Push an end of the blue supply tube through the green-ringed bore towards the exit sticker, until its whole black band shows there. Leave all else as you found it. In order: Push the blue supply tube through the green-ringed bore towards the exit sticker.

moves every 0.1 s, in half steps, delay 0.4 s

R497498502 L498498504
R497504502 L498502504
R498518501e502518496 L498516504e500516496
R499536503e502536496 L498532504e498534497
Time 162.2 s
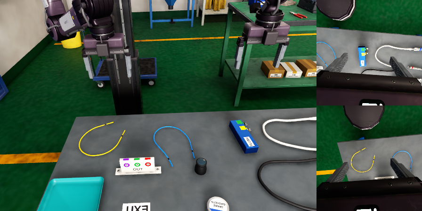C537 R459587406500600500600500503110e402566468 L574582407500600500600500503110e577478473

R499546503e503544498 L498544504e500542496
R498548501e502542499 L498546501e499540494
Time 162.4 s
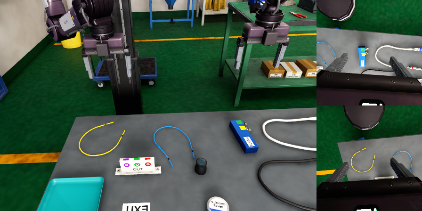C537 R459587405500600500600500503110e402566468 L574582407500600500600500503110e577478473

R497544502e502540499 L499544503e499540494
R497534502e502538496 L498532504e499538498
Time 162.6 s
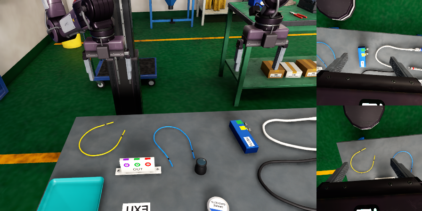C537 R459590405500600500600500503110e402567468 L573585407500600500600500503110e577480473

R498518504e506530494 L498516504e499530503
Le499512498
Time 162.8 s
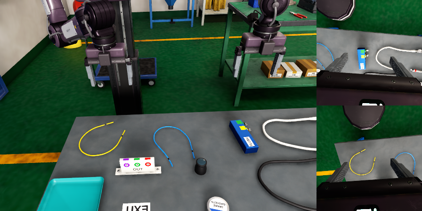C537 R459595405500600500600500503110e402572468 L573591407500600500600500503110e577485472

hold
hold
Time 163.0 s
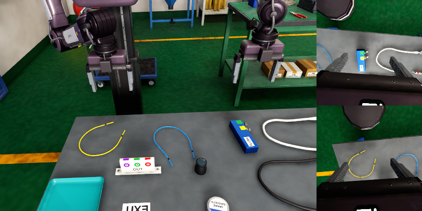C537 R459600405500600500600500503110e402577469 L574596407500600500600500503110e577489472

hold
R497500499499498498500 L497500502499500498460
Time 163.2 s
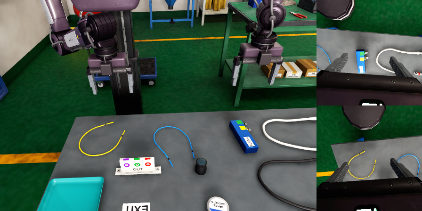C537 R459602406500600500600500503110e402580468 L574597407500600500600500503110e578493473

R496502493493494497500 L489504497492498495460
R496502486485488495500 L478506490485496490460
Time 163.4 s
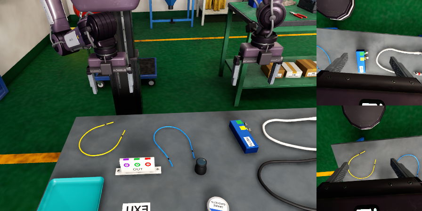C537 R459601406500600500600500503110e402581468 L574597407500600500600500503110e577494473

R495504480479482492500 L468510482477492486500
R492504475475478489500 L462514476471492483460
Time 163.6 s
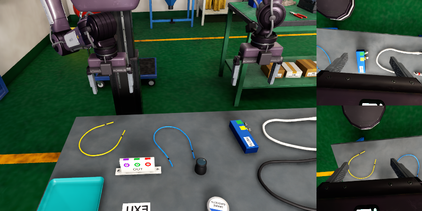C537 R459602406500600500600500503110e402581468 L574597407500600500600500503110e577493473

R491504470474476492500 L460514475470492481460
R493504469474476495500 L458512474471490483466e505578527
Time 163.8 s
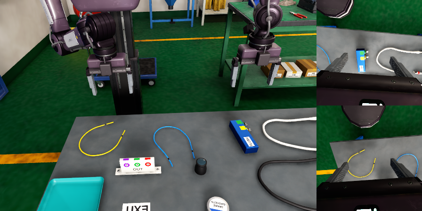C537 R459602404502600497600499506110e401581469 L572598406502600497600498504110e578494474

R492504472477478497500 L453516472473490490500e500610531
R493504476481480500500 L445518467476492498500e491606520
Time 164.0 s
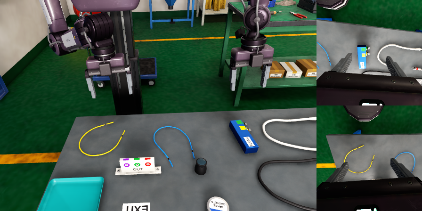C537 R458602401506599488599496514110e399581470 L569600403509599487599492508082e579498476

R493504476482480501500 L441522468478490502500e483598510
R490504471480476502500 L428526462478488506500
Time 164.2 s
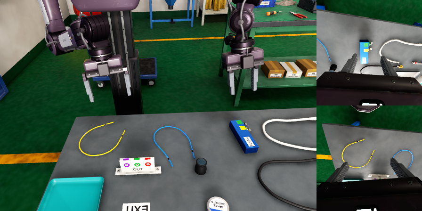C537 R458603398510597479597496524110e395582471 L564601400517596477598486512053e579502478

R487504466480472505500 L416528457481488511500
R487506466482470509500 L409530457490486518500
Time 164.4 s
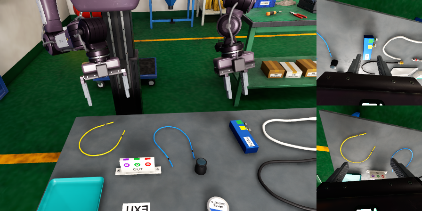C537 R457603395512595472595497532110e392582472 L559603396520593468597485517041e579514481

R488508465485470509500 L407530458499486522500
R488508465486470511500 L407526458508486521500
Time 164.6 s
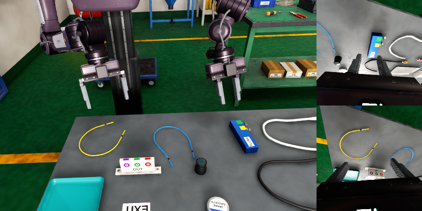C537 R456604392514593467592501540110e389581471 L552606392520590461597488522041e577524483

R487506466488468512500 L409520461515486521500
R487506466491468512500 L411514465521486520500e433542396
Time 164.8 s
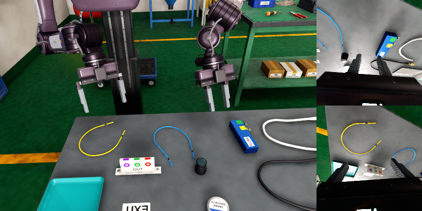C537 R455605388515591461587506550110e386581471 L543610388517589457596495528041e574536482

R488508468494468513500 L415514472526486517500e455496378
R489508469496468512500 L427518476528486511500e471462378
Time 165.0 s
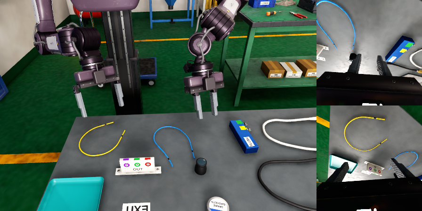C537 R454606384517589458580513559110e384581469 L533613383512590459594502533041e567547477

R490506471497470511500 L438528479527486507500e469452390
R489506474497472511500 L445536479526488505500e453462407
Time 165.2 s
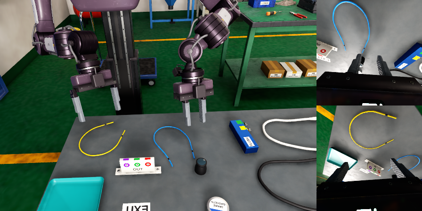C537 R453607380518589457571519568110e384581468 L523616378506594466592508538041e559557469

R489506478499474510500 L450538483524490504500e440480424
R491504482500478507500 L458532488520492502500e442490442
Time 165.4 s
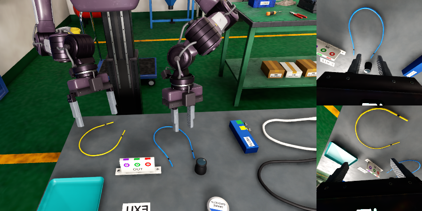C537 R451608376518589457561524576110e385581466 L513618375503597476589508544041e554557456

R494502490500484504500 L470522492513494502500e452494459
R495500496 L485510498505496501500
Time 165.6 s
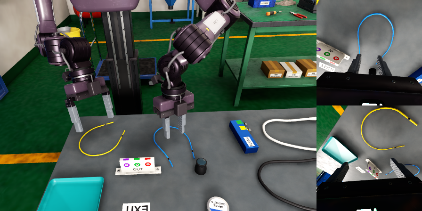C537 R451609372519589459551527582110e388581465 L507621372502599486587505549041e550551443

hold
R499498503500500500500
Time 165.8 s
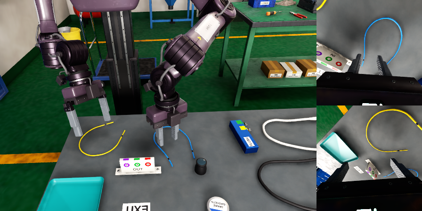C537 R450609370520590460541529586110e390580463 L502626370501600495585502553041e544549435

hold
L498498501
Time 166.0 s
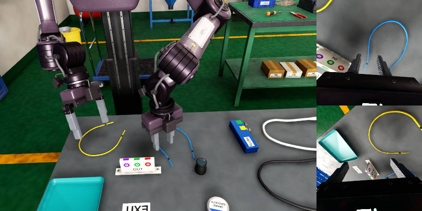C537 R449610368521590462537529588110e392580463 L499628369500600500584500555041e539548431

hold
R497498502 L496498500
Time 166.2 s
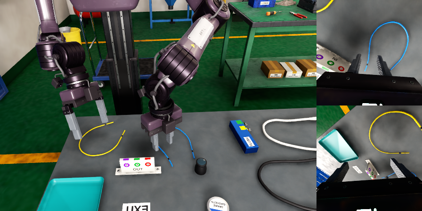C537 R449610368521590462537529588110e392580462 L499628369500600500583500555041e538548430

hold
R497498502 L498496504
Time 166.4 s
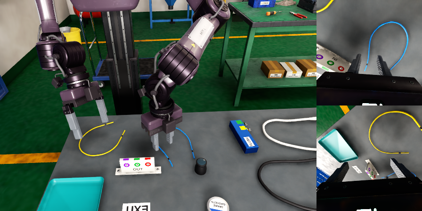C537 R449610368521590462536529588110e393580462 L499628369500600500583500555041e538548430

hold
hold
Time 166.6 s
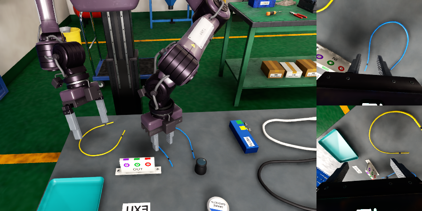C537 R449610368521590462536529588110e393580462 L499628369500600500583500555041e538548430

L498502501500500500479
L498512501e495494491
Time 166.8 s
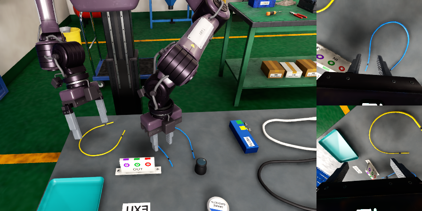C537 R449610368521590462536529588110e393580462 L499628369500600500583500555041e538548430

L499524503e496490489
L501524502
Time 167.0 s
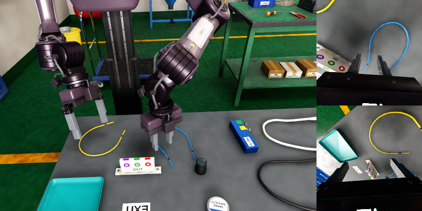C537 R449610368521590462536529588110e393580462 L499628369500600500583500555041e538548430

L499518503
L498514504500500500500
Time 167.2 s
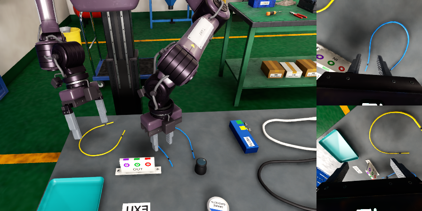C537 R449610368521590462537529588110e393580462 L499629369500600500583500555041e538548430

L499512503
L499506503
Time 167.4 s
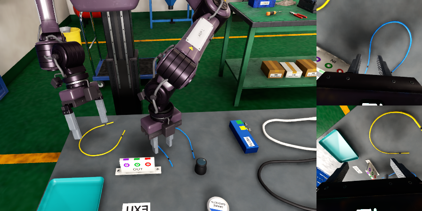C537 R449610368521590462537529588110e393580462 L499632369500600500583500555040e538547430

hold
L499502503500500500480
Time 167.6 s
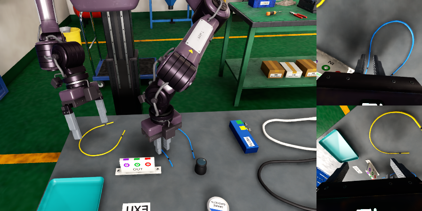C537 R449610368521590462537529588110e393580462 L499634369500600500583500555020e538548430

hold
hold
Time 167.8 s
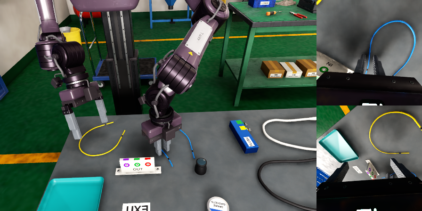C537 R449610368521590462537529588110e393580462 L499635369500600500583500555020e537548430

hold
hold
hold
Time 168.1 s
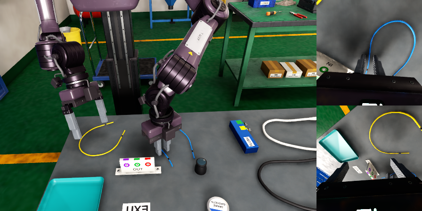C537 R449610368521590462537529588110e393580462 L499635369500600500583500555020e537548430

hold
hold
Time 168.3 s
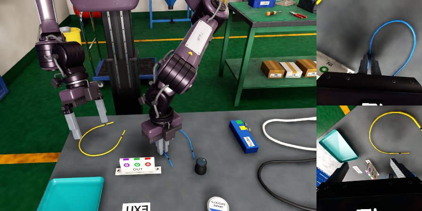C537 R449610368521590462537529588110e393580462 L499635369500600500583500555002e537548430

L498482508
L495464515e514484496
L486462515500508500500e512476488
L477474516500516500500e501478483
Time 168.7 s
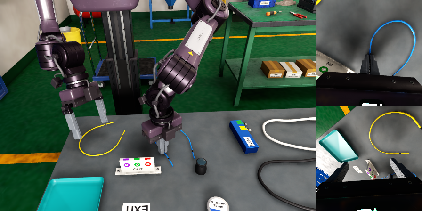C537 R449610368521590462537529588110e393580462 L499635369500600500583500555002e537548430

L465484512500522500500e490480480
L459490506500526500500e480480475
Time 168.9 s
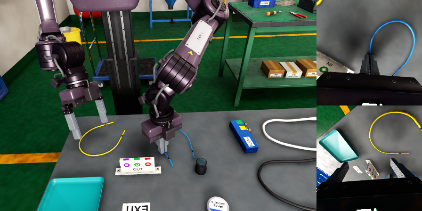C537 R449610368521590462537529588110e393580462 L499634370500600500583500555002e538548430

L456494505500528500500e476478472
L459494506500528500500e477478474
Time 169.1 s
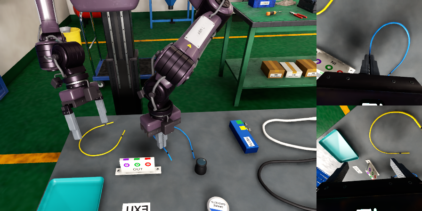C537 R449610368521590462537529588110e393580462 L498630371500600500585500553002e540545429

L460494503500528500500e476478475
L464494503500526500500e473480474
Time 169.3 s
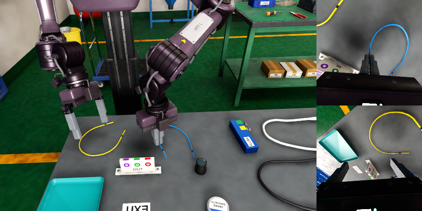C537 R449610368521590462537529588110e393580462 L495628372500600500589500546002e540543428

L472494500500520500500e478480478
L480496498500514500500e481486484
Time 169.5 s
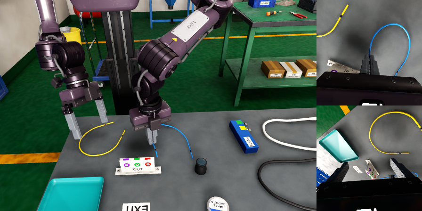C537 R449610368521590462537529588110e393580462 L490628372500600500593500536002e538541425

L489498493500508500500
L493498488
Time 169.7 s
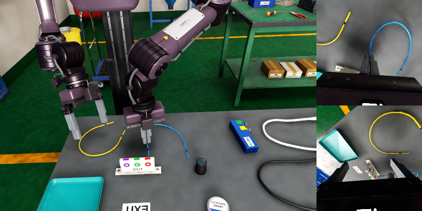C537 R449610368521590462537529588110e393580462 L485627373500600500597500526002e536539422

hold
L499498498
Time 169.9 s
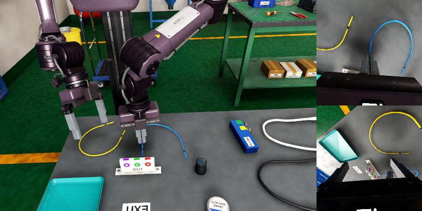C537 R449610368521590462537529588110e393580462 L482627372500600500598500518002e534536420

hold
hold
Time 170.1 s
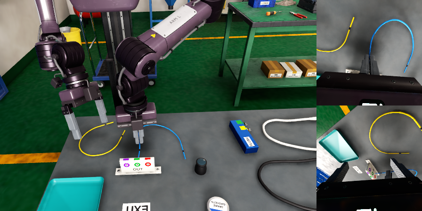C537 R449610368521590462537529588110e393580462 L481627372500600500599500514002e532536419

hold
hold
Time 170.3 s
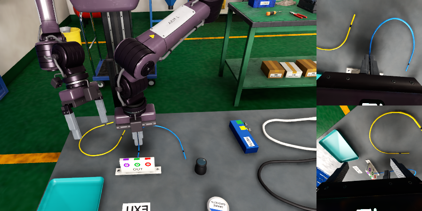C537 R449610368521590462537529588110e393580462 L481627370500600500599500514002e531535419

L500498504
hold
hold
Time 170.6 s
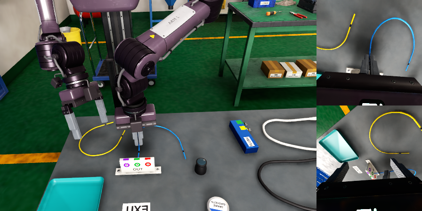C537 R449610368521590462537529588110e393580462 L481627370500600500599500514002e531535419

hold
L499498498
L497498495
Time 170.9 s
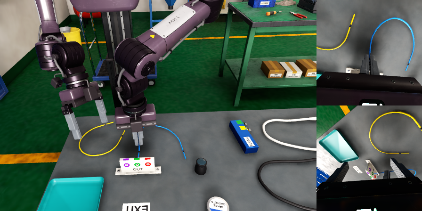C537 R449610368521590462537529588110e393580462 L481627370500600500599500514002e531535419

L498498492
L499498494
L500498493
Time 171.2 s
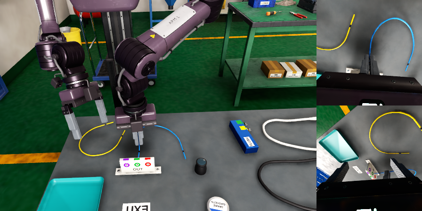C537 R449610368521590462537529588110e393580462 L481627370500600500599500515002e532535419

L500498493
hold
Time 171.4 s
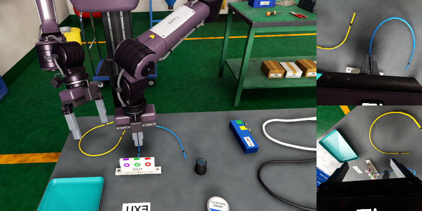C537 R449610368521590462537529588110e393580462 L481627369500600500599500515002e531535418

hold
hold
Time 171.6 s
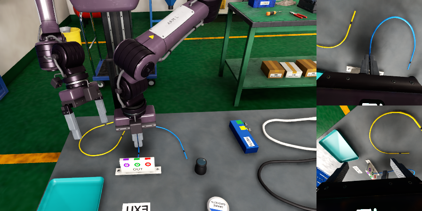C537 R449610368521590462537529588110e393580462 L481627368500600500599500515002e530535418

L500498496500502500500
L499498487500504500500
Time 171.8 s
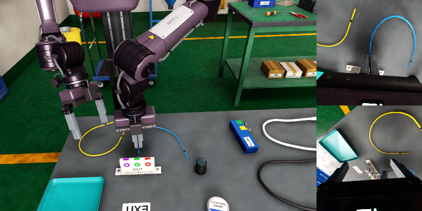C537 R449610368521590462537529588110e393580462 L481626367500600500599500515002e529535418

L499498482499504498500
L500498481499504498500
L500498477498506501500
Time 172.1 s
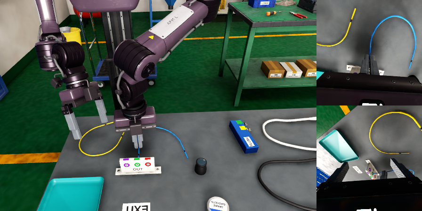C537 R449610368521590462537529588110e393580462 L481626367500600500599500514002e529535418

L501496474498510501500
L501496474500510500500
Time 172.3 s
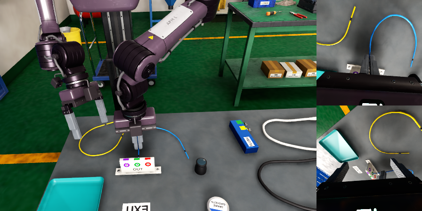C537 R449610368521590462537529588110e393580462 L481626366500600501599500513002e528535417

L499498475499508498500
L500498481
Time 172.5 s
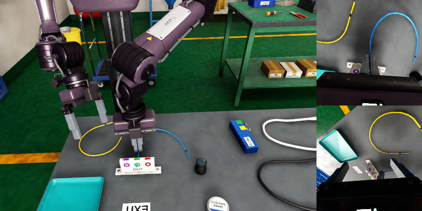C537 R449610368521590462537529588110e393580462 L481627363501600500599499511002e526534416

L500496488500504500500
L500496496
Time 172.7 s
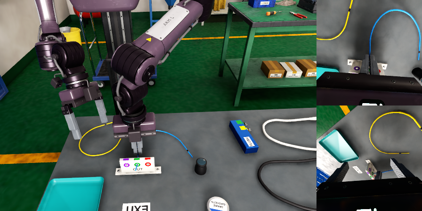C537 R449610368521590462537529588110e393580462 L481626360500600500600500508002e524533415

L501498502
hold
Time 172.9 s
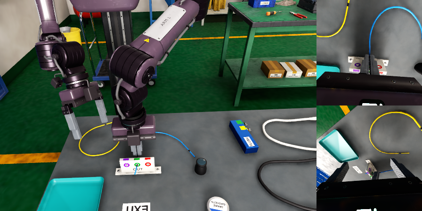C537 R449610368521590462537529588110e393580462 L481626357500600500600500505002e521533414

hold
hold
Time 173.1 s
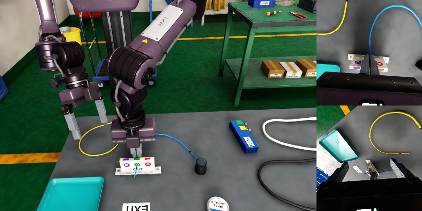C537 R449610368521590462537529588110e393580462 L481626355500600500600500503002e519532414

L499498503500500500522
hold
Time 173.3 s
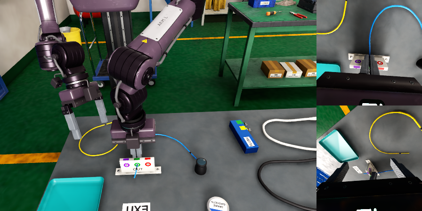C537 R449610368521590462537529588110e393580462 L481626355500600500600500503002e518532413

hold
hold
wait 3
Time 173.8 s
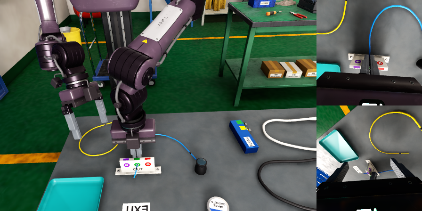C537 R449610368521590462537529588110e393580462 L481626355500600500600500503002e518532413

hold
L500496504500500500526
L501478509
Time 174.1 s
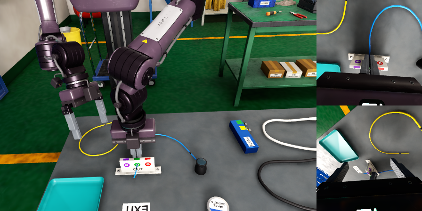C537 R449610368521590462537529588110e393580462 L481626355500600500600500503005e518532413

L500460512
L500446512e520472498
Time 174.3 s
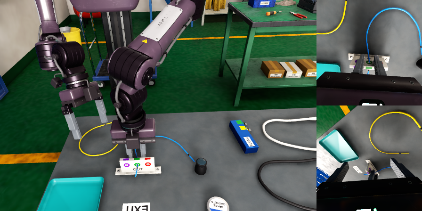C537 R449610368521590462537529588110e393580462 L481626355500600500600500503024e518532413

L498440513e516458492
L497434511e513448490
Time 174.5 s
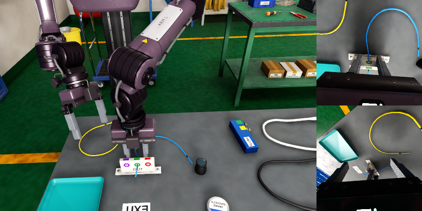C537 R449610368521590462537529588110e393580462 L481626355500600500600500503045e519532413

L499432510e512448493
L500442507e509450495
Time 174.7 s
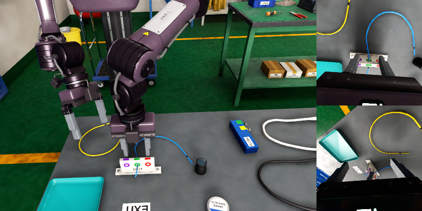C537 R449610368521590462537529588110e393580462 L481621356500600500600500503050e521531414

L500458507e501462495
L499478505e495480496
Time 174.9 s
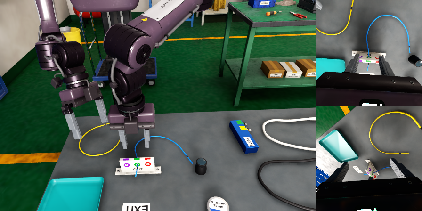C537 R449610368521590462537529588110e393580462 L481614357500600500600500503050e524526413

hold
L499498503
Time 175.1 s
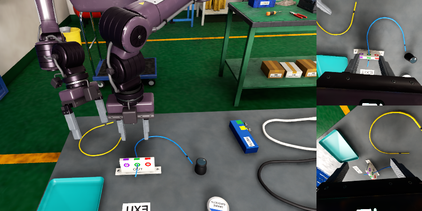C537 R449610368521590462537529588110e393580462 L481606358500600500600500503050e526520412

hold
hold
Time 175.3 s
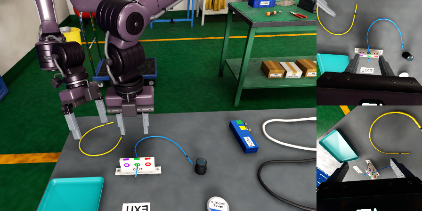C537 R449610368521590462537529588110e393580462 L481603358500600500600500503050e527516412

hold
hold
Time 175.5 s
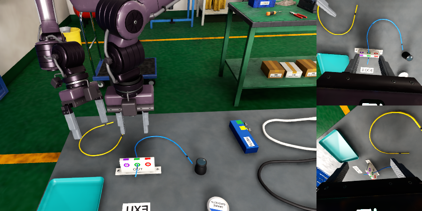C537 R449610368521590462537529588110e393580462 L481603358500600500600500503050e527515412

hold
hold
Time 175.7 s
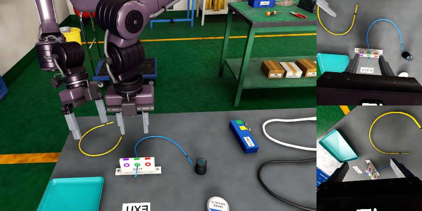C537 R449610368521590462537529588110e393580462 L481603358500600500600500503050e527515412

hold
hold
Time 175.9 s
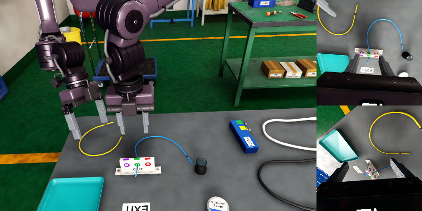C537 R449610368521590462537529588110e393580462 L481602358500600500600500503050e527515412

hold
hold
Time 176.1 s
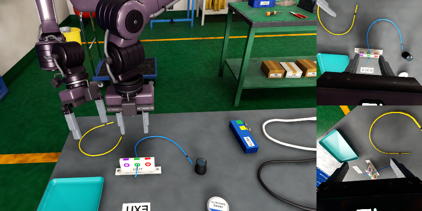C537 R449610368521590462537529588110e393580462 L481602358500600500600500503050e527515412

done
